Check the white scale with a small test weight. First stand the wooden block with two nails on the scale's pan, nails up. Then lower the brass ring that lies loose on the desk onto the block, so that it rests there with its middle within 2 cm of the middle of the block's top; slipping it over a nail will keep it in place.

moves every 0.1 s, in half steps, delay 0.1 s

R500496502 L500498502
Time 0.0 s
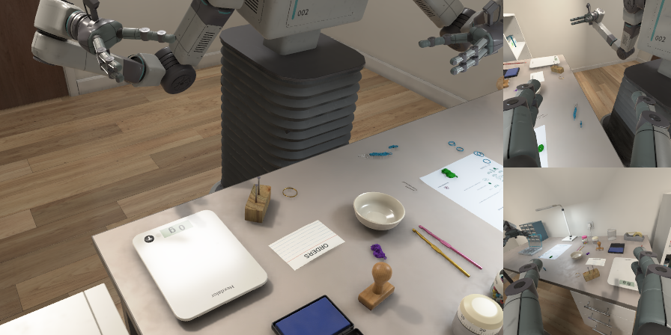C534 R451582466584513448446514417126t500425646i512574647m488574647e449629557 L611594507406530485485504599126t500575645i512426647m488426647e665612605

R504500499502502500500t500506500i500494500m500494500
R513504494506508503500t500512500i500489500m500489500
R522508490511512506500t500511500i500489500m500489500
R531510487517516507500t500509499i500490499m500490499
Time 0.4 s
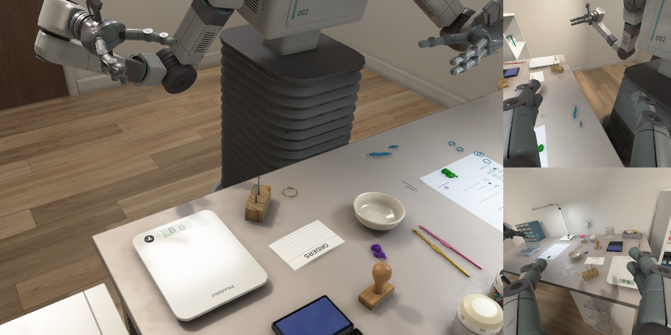C534 R453584465581517444442516420110t500436646i512563647m488563647e450629558 L611594507406530485485504599126t500575645i512426647m488426647e665612605

R538512480521520508500t500507500i500489500m500489500
R542516477523522510500t500506500i500489500m500489500
R547518475525524510500t500506500i500488500m500488500
R549518476525524510500t500506500i500489500m500489500
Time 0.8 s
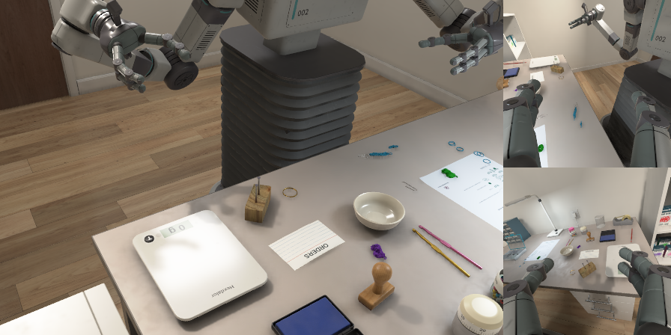C534 R461587460572530437431523432091t500443646i512552647m488552647e450628562 L611594507406530485485504599126t500575645i512426647m488426647e665612605

R550518478524524512500t500507500i500490500m500490500
R548518480524526512500t500508500i500495500m500495500
R550520480527526511500t500509500i500496500m500496500
R554520483527524511500t500509500
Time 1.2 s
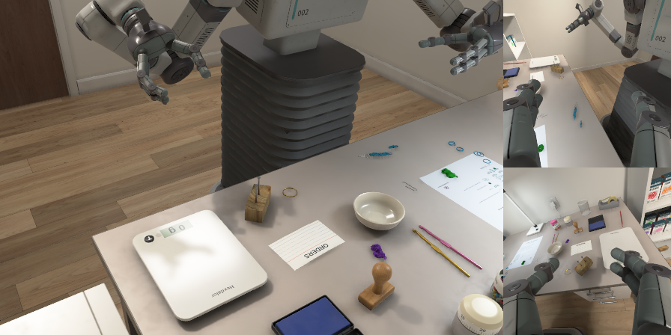C534 R473593454554550433416528454071t500453646i512541647m488541647e445624565 L611594507406530485485504599126t500575645i512426647m488426647e665612605

R553518485525524510500t500505499i500492499m500492499e459480467
R553518487525526510500t500498500i500499500m500499500e457478452
R557518487527526511500t500501500e450472435
R556518491527524511500t500502500e449466418
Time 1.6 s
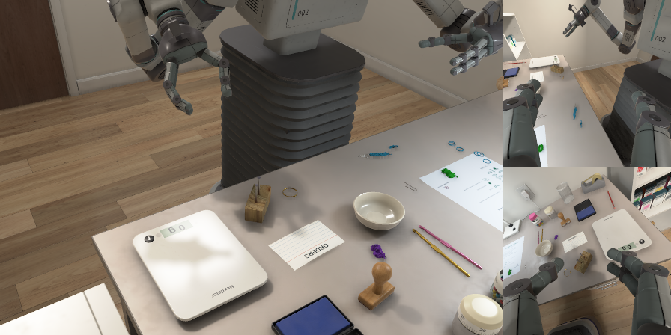C534 R484598450537567435407528476064t500456646i512538647m488538647e436619555 L611594507406530485485504599126t500575645i512426647m488426647e665612605

R555520497525524510500
R557518500525526510500
R557518500527526511500
R555522501527524511500
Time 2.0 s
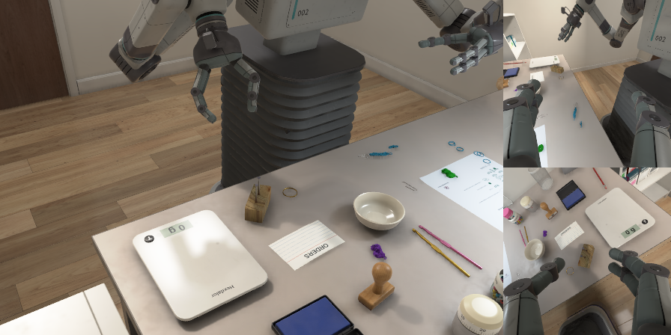C534 R496603449520581444403523498063t500459645i512539647m488539647e427610533 L611594507406530485485504599126t500575645i512426647m488426647e665612605

R551526499527524511500e469408373
R549530496525526510500e473384374
R543536495525524510500e484368382
R532538493523522508500e498372402
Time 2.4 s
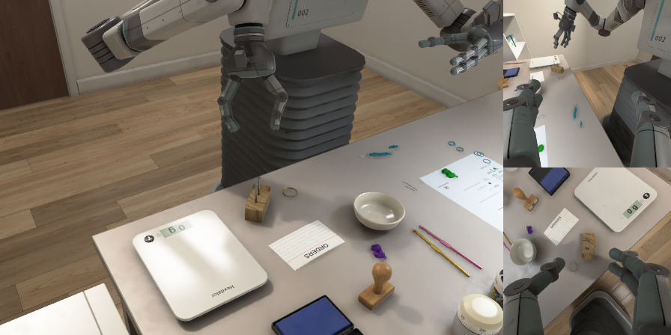C534 R506611449503591458403512520063t500459645i512539647m488539647e422588507 L611594507406530485485504599126t500575645i512426647m488426647e665612605

R520538491519520507500e507388424
R512536490515514505500
R504534490510508502500
R497532491e504476489
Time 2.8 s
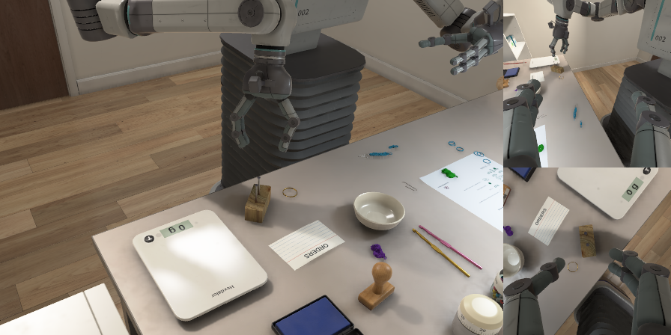C534 R509620446494595469405505532063t500459645i512539647m488539647e423568495 L611594507406530485485504599126t500575645i512426647m488426647e665612606

R497520495e502504498
R498506500e504508499
Re502500498
hold
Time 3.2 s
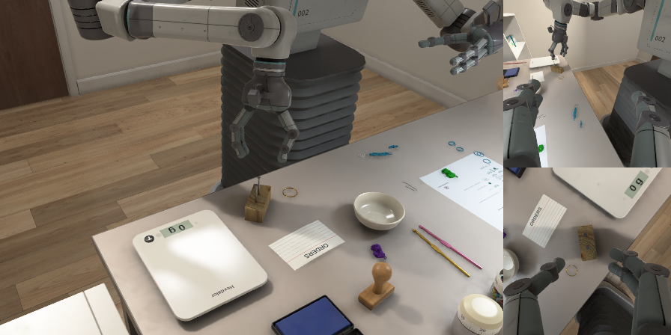C534 R509623445495595470405505532063t500459645i512539647m488539647e423569495 L611594507406530485485504599126t500575645i512426647m488426647e665612605

hold
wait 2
R497494508
hold
hold
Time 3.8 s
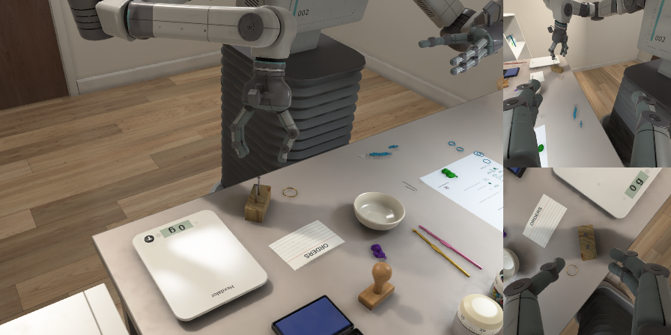C534 R509623446495595470405505532063t500459645i512539647m488539647e423571496 L611594507406530485485504599126t500575645i512426647m488426647e665612605

hold
R496510497500498500500t500504500i500495500m500495500
R495526491500494500500t500505500
R494542487500490500500t500505500i500495500m500495500
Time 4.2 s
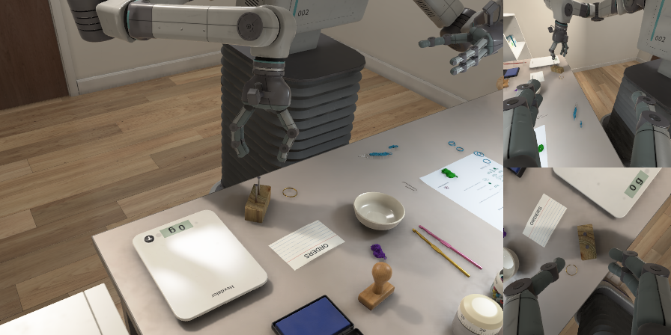C534 R509625445496595470405505531059t500461645i512537647m488537647e423571496 L611594507406530485485504599126t500575645i512426647m488426647e665612605

R492550485500490500500t500504499
R493558483500492500500t500512498i500491498m500491498e502512500
R495558483498494502500t500501500i500499500m500499500e507518497
R498550486
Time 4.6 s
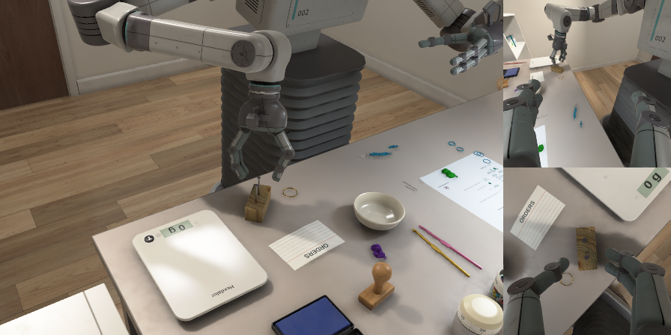C534 R508637441497595470403505525043t500470644i512530646m488530646e424574496 L611594507406530485485504599126t500575645i512426647m488426647e665612605

R498538487
R497528491i500502500m500502500
R497520495
R498510500
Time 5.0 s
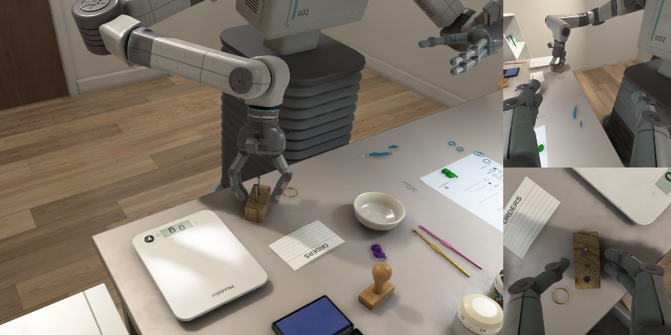C534 R507645438497595469403505524050t500466645i512533647m488533647e425578496 L611594507406530485485504599126t500575645i512426647m488426647e665612606

hold
hold
hold
R500496502t500505500i500494500m500494500
Rt500511500i500489500m500489500
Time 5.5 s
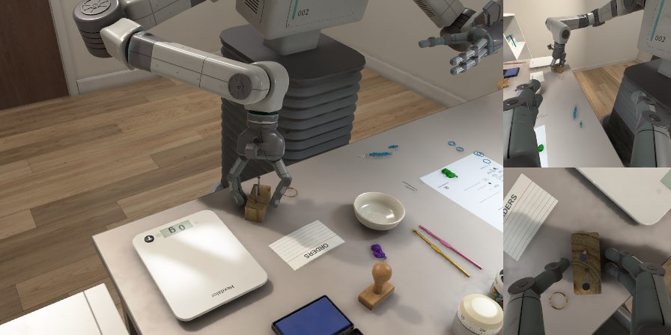C534 R507646438497595469403505524048t500467645i512532647m488532647e425579497 L611594507406530485485504599126t500575645i512426647m488426647e665612606

Rt500512500i500488500m500488500
Rt500502500i500498500m500498500
Rt500506498i500496498m500495498
Rt500513496i500491497m500491497
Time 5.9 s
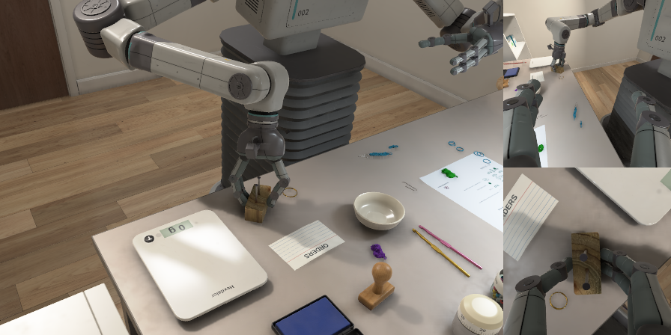C534 R508646438497595469403505524034t500474645i512525647m488525647e425579497 L611594507406530485485504599126t500575645i512426647m488426647e665612605

Rt500516494i500488496m500488496
Rt500515495i500489497
R499488504t500515495i500487497m500487497
R499476504
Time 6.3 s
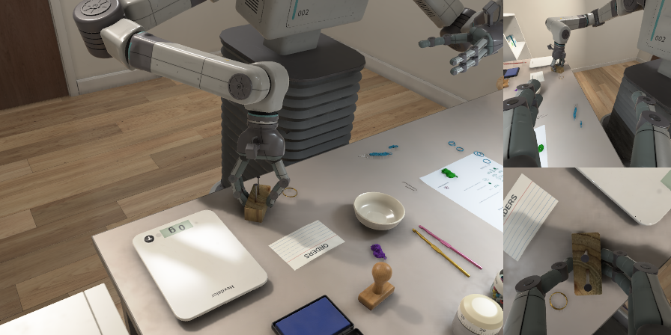C534 R508646438497595469403505524032t500476645i512524646m488525646e425579497 L611594507406530485485504599126t500575645i512426647m488426647e665612605

R498462500
R494448497
R486440485500504500500
R477436468500506500500e501482494
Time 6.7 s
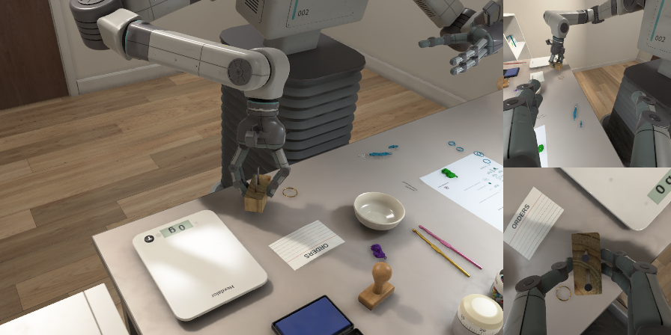C534 R507638437497595469403505524031t500475645i512524646m488524647e424574496 L611594507406530485485504599126t500575645i512426647m488426647e665612605

R466444448500508500500e501488494
R457458432500510500500e504486490
R453472421500510500500e508494487
R449482416500512500500
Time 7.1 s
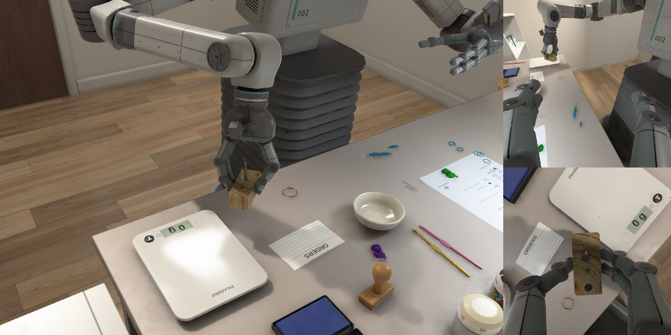C534 R500628423495595469405505530031t500475645i512524646m488524647e424570494 L611594507406530485485504599126t500575645i512426647m488426647e665612605

R449494420500512500500
R452500423498510500500
R457506430498508500500
R462514437498506502500
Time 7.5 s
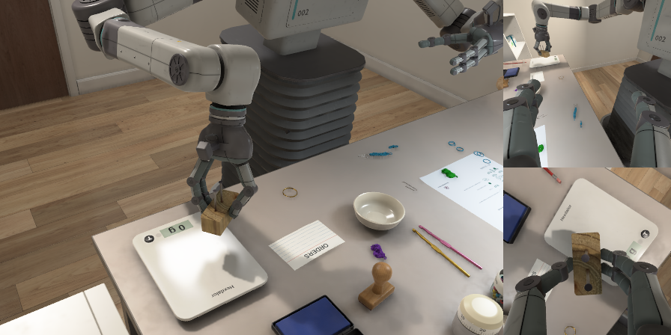C534 R489628406493595470408505538031t500475645i512524646m488524647e427574492 L611594507406530485485504599126t500575645i512426647m488426647e665612606

R470524452498506502500
R481530470
R489532484
R497526495
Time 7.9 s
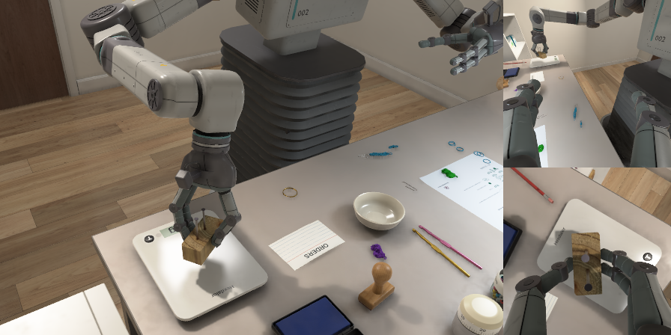C534 R483635395492595470409505541031t500475645i512524646m488524647e432581489 L611594507406530485485504599126t500575645i512426647m488426647e665612606

R500516502500500500500
R499504504
hold
hold
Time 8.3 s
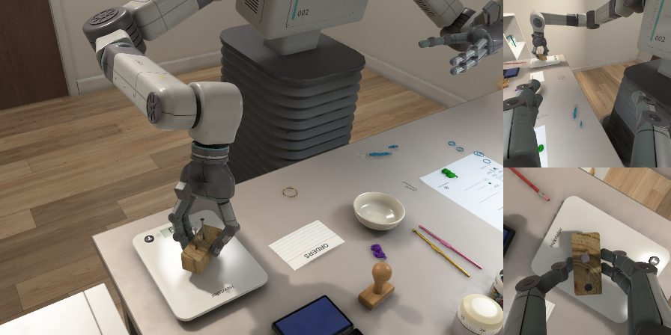C534 R483638395492595470409505541031t500475645i512524646m488524647e432582489 L611594507406530485485504599126t500575645i512426647m488426647e665612606

hold
hold
hold
R502494502
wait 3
R499508504
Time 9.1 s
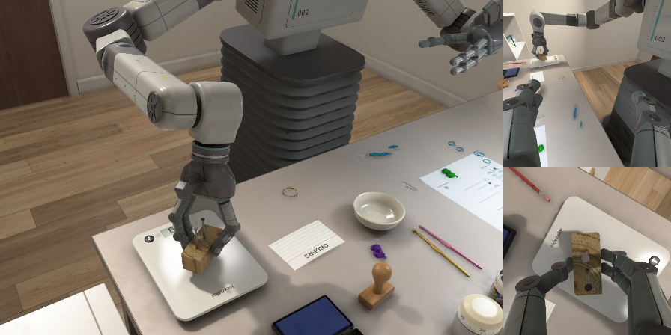C534 R483637395492595470409505541031t500475645i512524646m488524647e432582489 L611594507406530485485504599126t500575645i512426647m488426647e665612606

R500520502
R502522502
R502514502
hold
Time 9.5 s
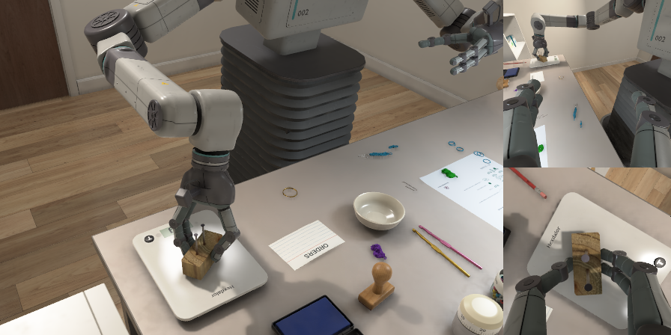C534 R483642395492595470409505541031t500475645i512524646m488524647e433584489 L611594507406530485485504599126t500575645i512426647m488426647e665612606

R499498504
hold
R499498504
Rt500514496i500488497m500487496
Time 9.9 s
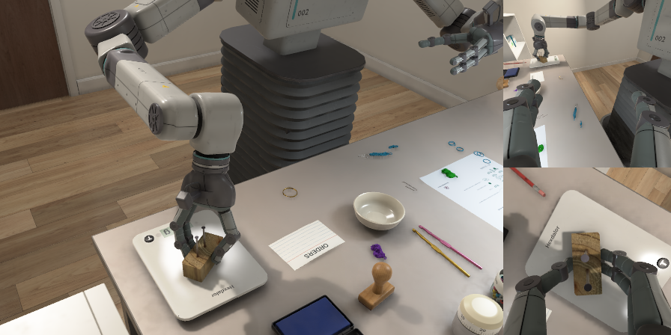C534 R483642395492595470409505541031t500475645i512524646m488524647e433584489 L611594507406530485485504599126t500575645i512426647m488426647e665612606

Rt500505501i500496500m500495500
Rt500487505i500511503m500511503
Rt500464504i500529504m500529504
Rt500456500i500542501m500542501
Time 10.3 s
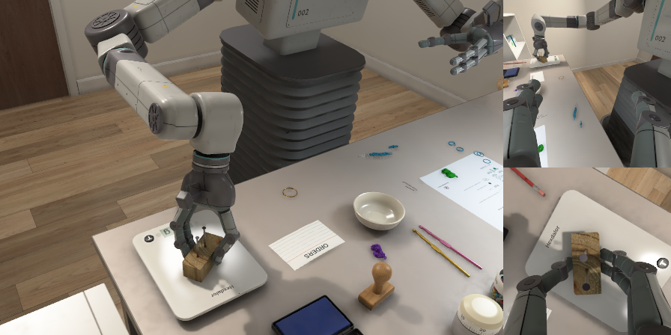C534 R483642395492595470409505541036t500472647i512526648m488526648e433584489 L611594507406530485485504599126t500575645i512426647m488426647e665612606

Rt500465496i500534498
Rt500482495i500520496m500520497
Rt500492497i500512497m500513496
Ri500507498m500508497
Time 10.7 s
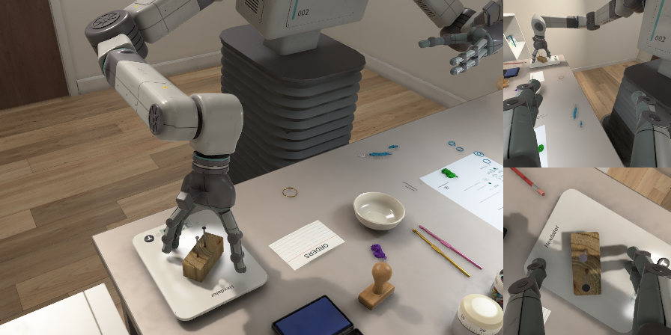C534 R483642395492595470409505541124t500427646i512568648m488567649e433584489 L611594507406530485485504599126t500575645i512426647m488426647e665612606

R501492504t500502499i500499499m500501498
R503480509t500508500i500491500m500492500
R504464513t500512500i500489500m500488500e498496500
R505446521t500512500i500490500m500489500e494488501
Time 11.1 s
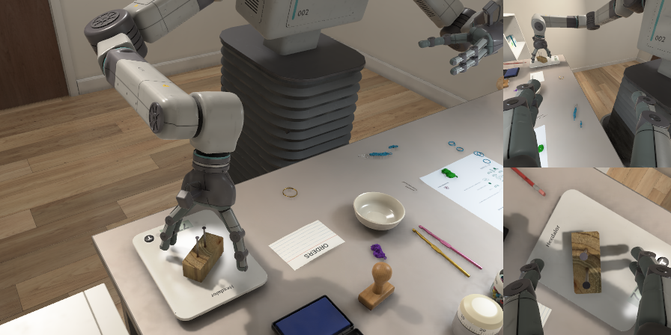C534 R484640396492595470409505541118t500431646i512566647m488566647e432583489 L611594507406530485485504599126t500575645i512426647m488426647e665612606

R509434528t500509499i500490499m500490499
R519426542498500500500t500506499i500490499m500489499
R531430558498500498500t500505500i500489500m500489500
R543442570497500493500t500506500i500488498m500488497
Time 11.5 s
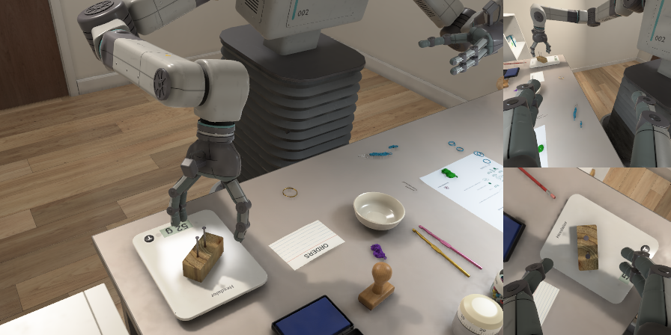C534 R487627403492595469409505541092t500443645i512553646m488552646e428574491 L611594507406530485485504599126t500575645i512426647m488426647e665612606

R552460576497498491500t500507500i500488494m500488492e482466513
R557478581498498489500t500508500i500488488m500487487e487496514
R559492583500498488500t500509498i500488486m500488487
R559502581504498489500t500509494i500490490m500491492
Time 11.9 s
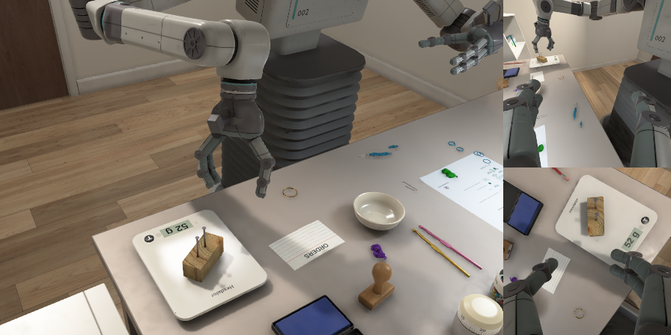C534 R499620419498594467409512540067t500451645i512536638m488535636e424572494 L611595507406530485485504599126t500575645i512426647m488426647e665613605

R562504579510498490500t500509491i500496495m500497496
R560510577515498494500t500510488i500497499m500498499e516502480
R555514570519500497500t500511490e528536476
R555526568522500500500t500506499i500498500m500498500e543572477
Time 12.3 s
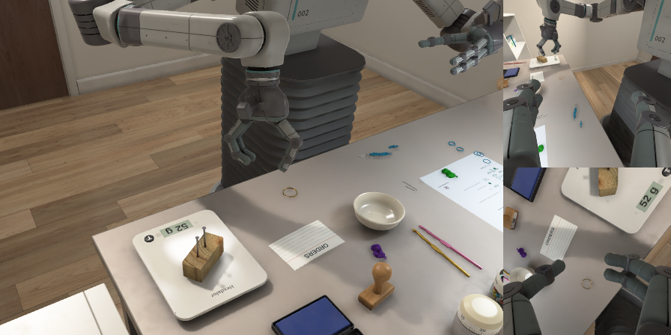C534 R512622435504597475409514540047t500465634i512529631m488529630e427574492 L611594507406530485485504599126t500575645i512426647m488426647e665612605

R556542566524498502500t500495505i500499500m500499500e552588478
R547556557522498504500t500497500
R534566540520500503500t500502495
R522566526516502503500t500505494
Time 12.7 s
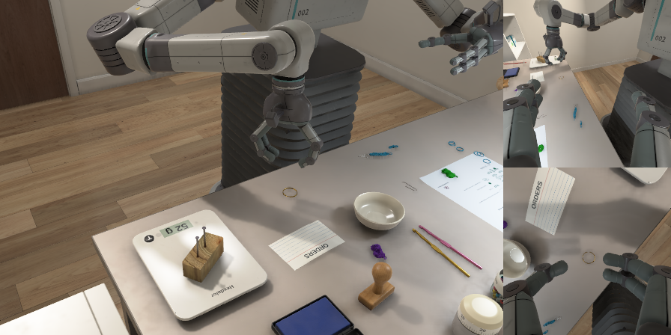C534 R523633448502600491409506541045t500465634i512528631m488528630e436590489 L611595507406530485485504599126t500575645i512426647m488426647e665612605

R511564516511500504500t500504497
R505554509508500503500i500497499m500497499
R502546502504500501500t500502500i500501500m500500501
R498536502502500500500i500501500m500501500
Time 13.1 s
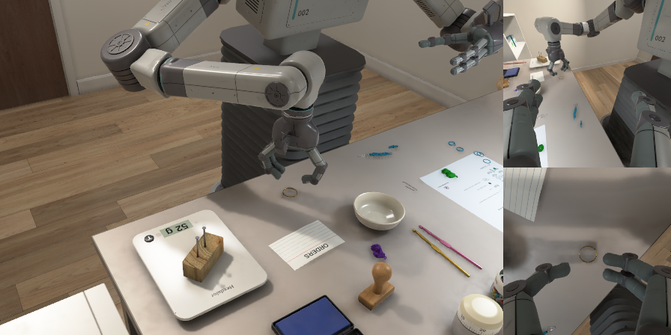C534 R526646451500600499409500542039t500470629i512527630m488527630e440596489 L611594507406530485485504599126t500575645i512426647m488426647e665612606

R498526502
R500512502
hold
R500498502
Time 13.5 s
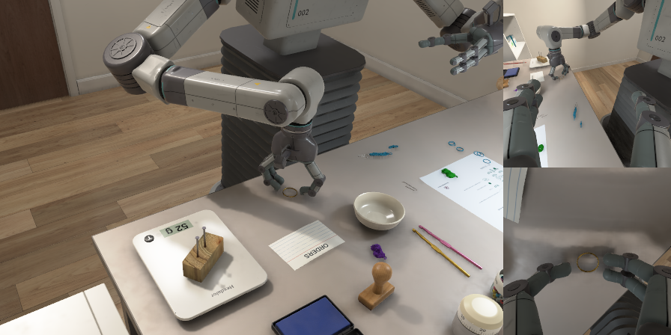C534 R525651451500600500409500542040t500471630i512528630m488528630e440597490 L611594507406530485485504599126t500575645i512426647m488426647e665612606

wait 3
R500498502
R500502502
R500506502
R500508502
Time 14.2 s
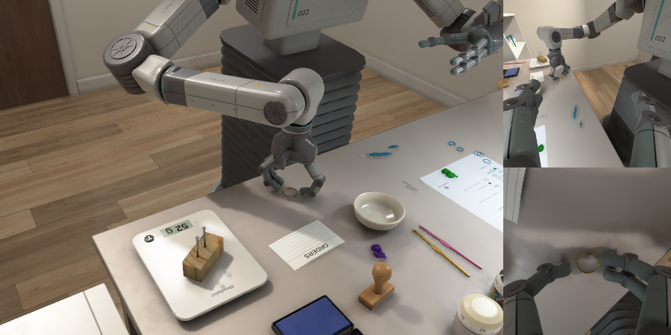C534 R525652451500600500409500542040t500471630i512528630m488528630e440597490 L611594507406530485485504599126t500575645i512426647m488426647e665612606

R500506502
R500504502
Rt500504500i500496500m500496500
Rt500505500
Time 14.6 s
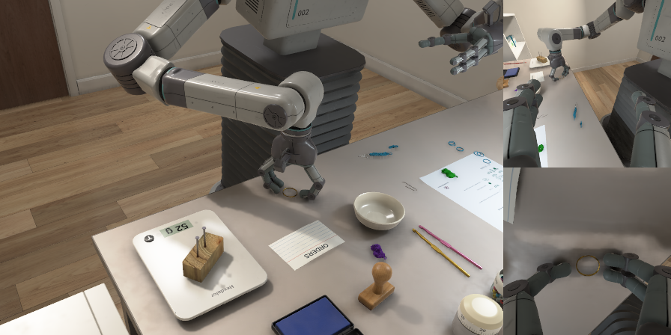C534 R525653451500600500409500542040t500471629i512528630m488528630e440597490 L611594507406530485485504599126t500575645i512426647m488426647e665612606

Ri500496501m500496501
Ri500496501m500496501
R498500502i500496501m500496501
Rt500502500i500495500m500496500
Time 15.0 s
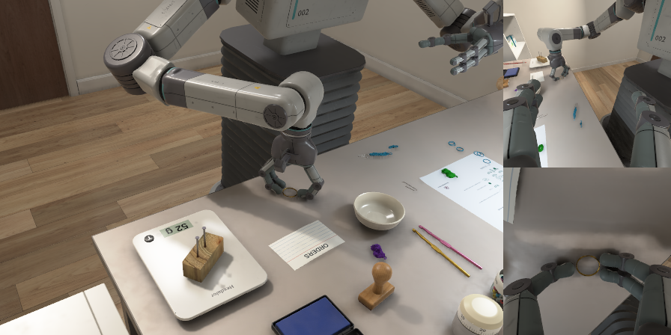C534 R525653451500600500409500542029t500476629i512522630m488522630e440597490 L611594507406530485485504599126t500575645i512426647m488426647e665612605

R500500502t500503500i500495500m500495500
Rt500503500i500495500m500495500
R500498502t500503501i500496501
Rt500499500i500500501m500500501
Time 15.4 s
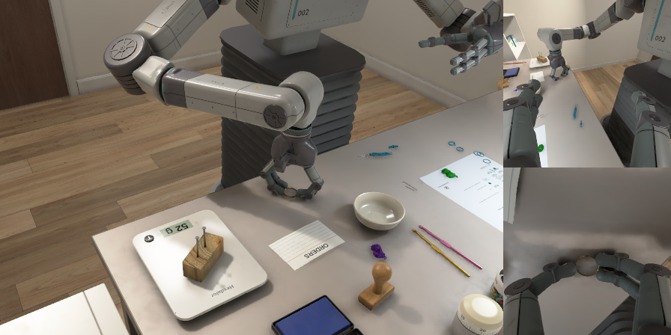C534 R525653451500600500409500542023t500478630i512518631m488519631e440597490 L611594507406530485485504599126t500575645i512426647m488426647e665612605

R500500502t500501499i500499499m500499499
Rt500502498
Rt500504499i500497499m500497499
hold
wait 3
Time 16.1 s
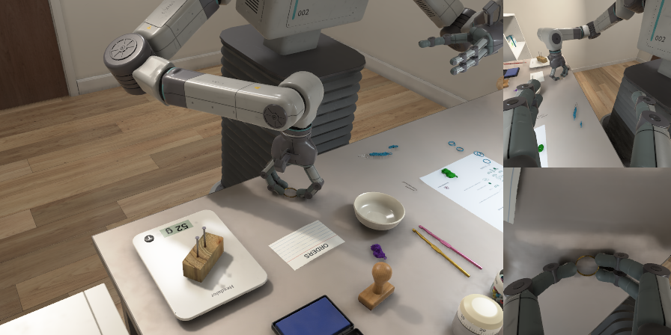C534 R525653451500600500409500542023t500478629i512518630m488519630e440597490 L611594507406530485485504599126t500575645i512426647m488426647e665612606

hold
R500490502
R500478502
R500460502498500500500
R498444502494500499500
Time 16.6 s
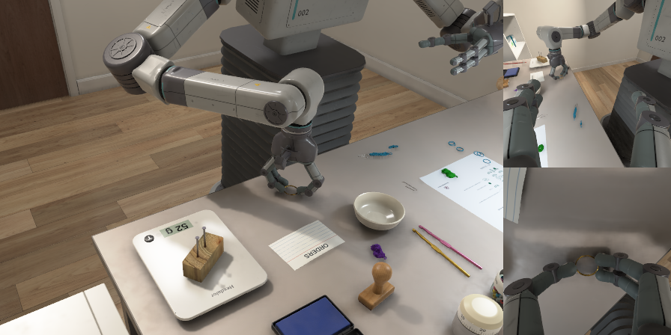C534 R525649451500600500409500542023t500478630i512518630m488518630e440596490 L611594507406530485485504599126t500575645i512426647m488426647e665612606

R494426497490500496500
R489414492485500495500
R477408478479500494500
R466412464475500494500e460434507
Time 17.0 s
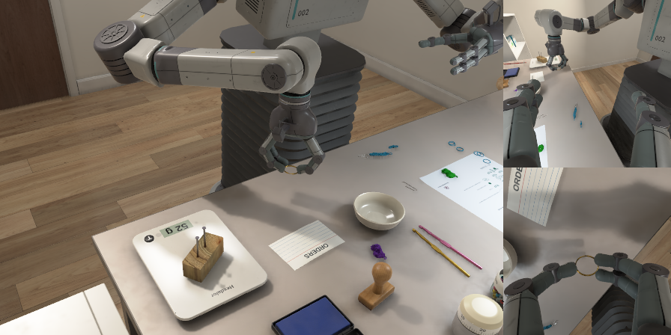C534 R523633448503599488409508541022t500478630i512517630m488518630e434586489 L611594507406530485485504599126t500575645i512426647m488426647e665612606

R451430445472502495500
R441450431474502498500
R438468424484500501500e471434515
R436482420493500505500e488488510
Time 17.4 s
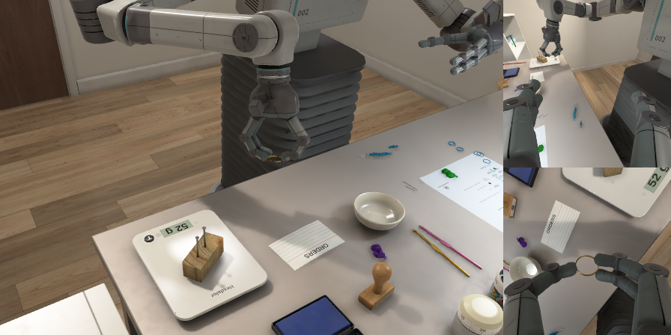C534 R513622435505596472410516540022t500478630i512517630m488518630e426570492 L610594507406530485485504599126t500575645i512426647m488426647e665612606

R436492420503500505500e500498498
R438492424511502506500
R436490424519502505500
R436494422524500504500
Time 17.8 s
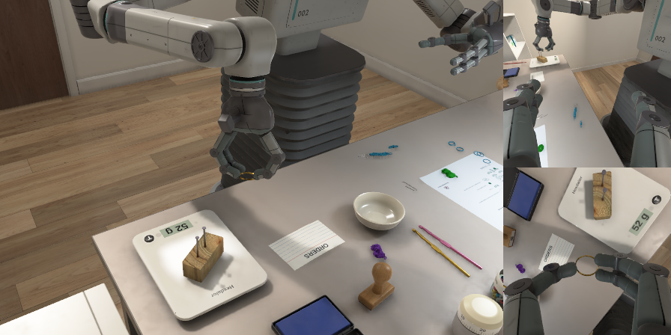C534 R500620418501597477409511541022t500478630i512517630m488518630e426567492 L611594507406530485485504599126t500575645i512426647m488426647e665612605

R442500425524500502500
R450504435522500502500
R458508448518500503500
R467514458512500502500
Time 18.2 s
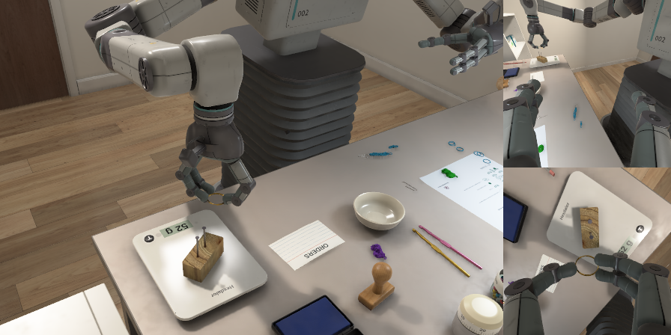C534 R487621401501600496409502542022t500478630i512517630m488518630e438580482 L611594506406530485485504599126t500575645i512426647m488426647e665612606

R478518474508500501500
R490522490
R496516499
hold
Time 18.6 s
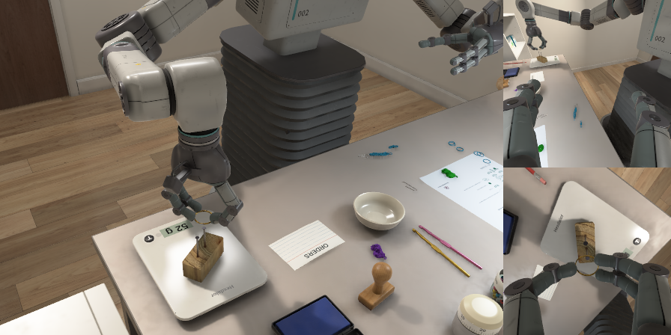C534 R484626397500600500409500542022t500478630i512517630m488518630e441582480 L611594507406530485485504599126t500575645i512426647m488426647e665612606

hold
R501512504500500500500
R499528504
R502540502
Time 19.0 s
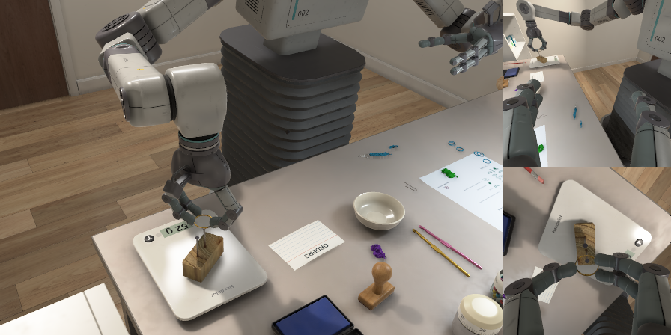C534 R484629397500600500409500542022t500478630i512517630m488518630e441583481 L611594507406530485485504599126t500575645i512426647m488426647e665612606

R502540500
R502538502
R502530502
R502522502
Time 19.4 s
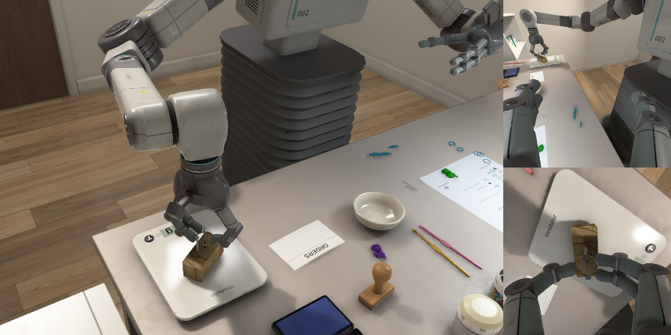C534 R484638397500600500409500542022t500478630i512517630m488518630e442585481 L611594507406530485485504599126t500575645i512426647m488426647e665612606

R502516502
R500506502
hold
hold
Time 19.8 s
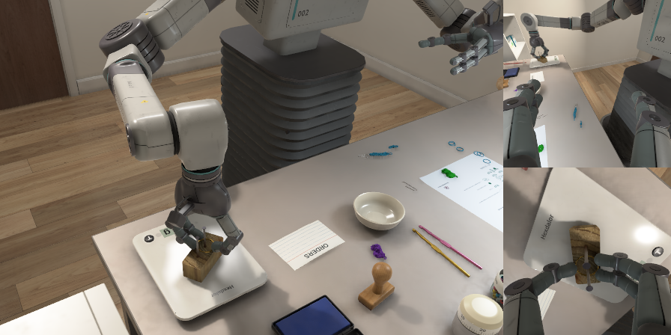C534 R484641397500600500409500542022t500478630i512517630m488518630e442586481 L611594507406530485485504599126t500575645i512426647m488426647e665612606

hold
Rt500502499i500499500m500499500
Rt500500501i500499500m500499500
Rt500499500i500501500m500501500
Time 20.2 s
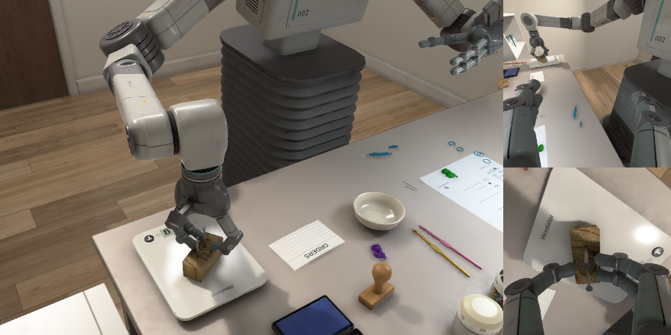C534 R484641397500600500409500542022t500478630i512517631m488518631e442586481 L611594507406530485485504599126t500575645i512426647m488426647e665612606

Rt500498500i500502500m500502500
Rt500497500i500503500m500503500
Rt500495500i500506500m500505500
hold
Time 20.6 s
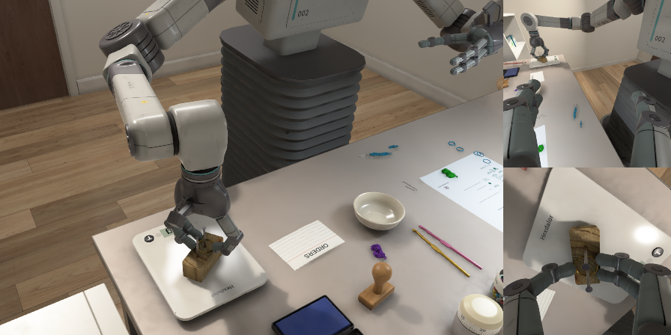C534 R484641397500600500409500542028t500475630i512520631m488521631e442586481 L611594507406530485485504599126t500575645i512426647m488426647e665612605

Rt500498500i500504500m500503500
Rt500501500
Rm500501500
R502488502t500497500i500504500m500505500
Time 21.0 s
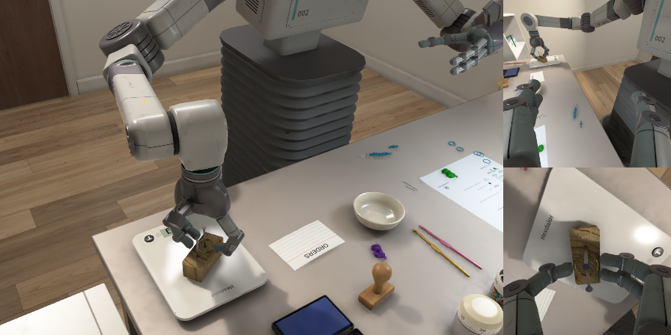C534 R484641397500600500409500542033t500474630i512524631m488524631e442586481 L611594507406530485485504599126t500575645i512426647m488426647e665612606

R502472502t500491502i500510503m500510503
R499452504t500488507i500514509m500514509
R499434504t500490508e505490493
R501420508494500501500t500494506
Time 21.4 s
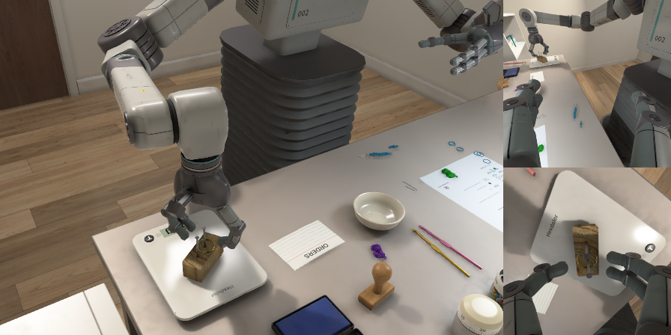C534 R484634397500600500409500542055t500464635i512536637m488536637e442584481 L611594507406530485485504599126t500575645i512426647m488426647e665612606

R501410518484500501500
R499418528475500502500
R500440536473500502500
R499460540475500502500e438414542
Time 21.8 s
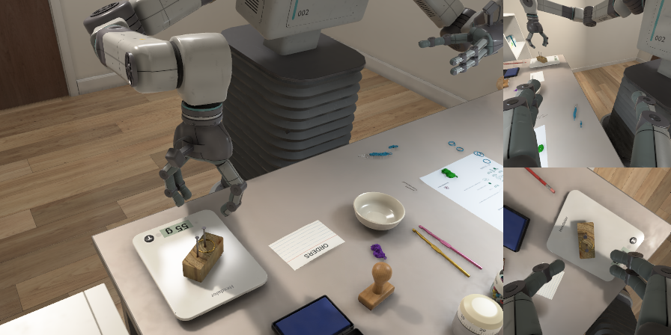C534 R484617400499599487409505542062t500460639i512539640m488539640e435577484 L611594507406530485485504599126t500575645i512426647m488426647e665612606

R507466540478498500500e447370540
R507472542480500501500e465342539
R500478547480502499500e480358543
R498484546484500499500e491402539
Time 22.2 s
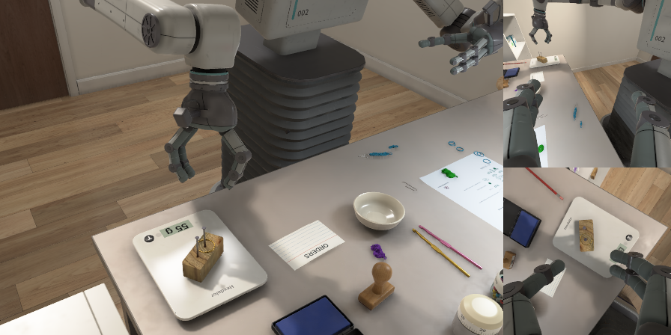C534 R485612409497595469409511540062t500460639i512539640m488539640e423543496 L611595507406530485485504599126t500575645i512426647m488426647e665612606

R500480538488500498500e494434534
R500490526494500499500
hold
L502498502
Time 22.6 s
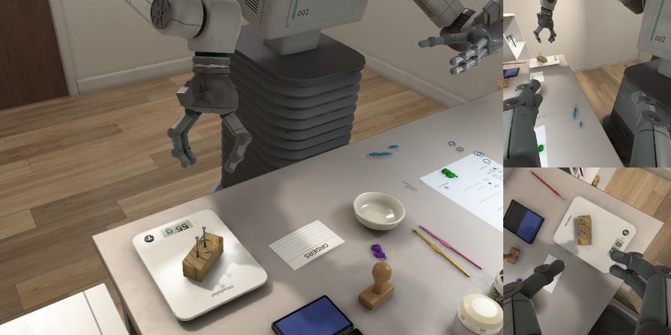C534 R485610414498593463409514540062t500460639i512539640m488539640e422532501 L611594507406530485485504599126t500575645i512426647m488426647e665612605

R500496502
hold
L499496504
hold
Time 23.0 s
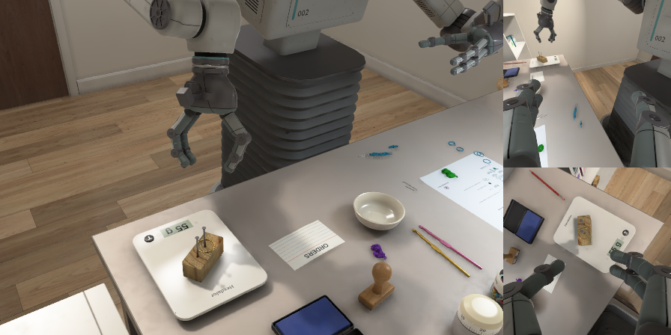C534 R485610414498593463409514540062t500460639i512539640m488539640e422533501 L611594507406530485485504599126t500575645i512426647m488426647e665612606

hold
hold
hold
hold
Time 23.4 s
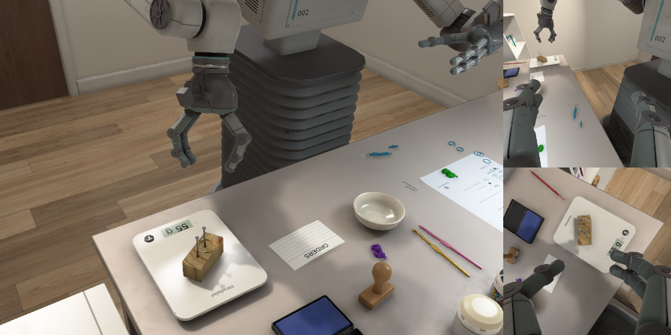C534 R485610414498593463409513539062t500460639i512539640m488539640e422533501 L611594507406530485485504599126t500575645i512426647m488426647e665612605

hold
hold
hold
hold
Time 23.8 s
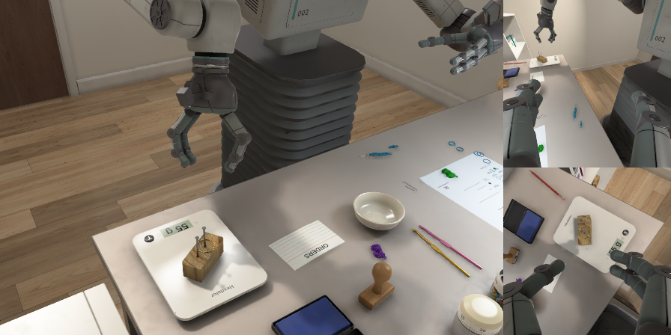C534 R485610414498593463409513539062t500460639i512539640m488539640e422533501 L611594507406530485485504599126t500575645i512426647m488426647e665612605

done
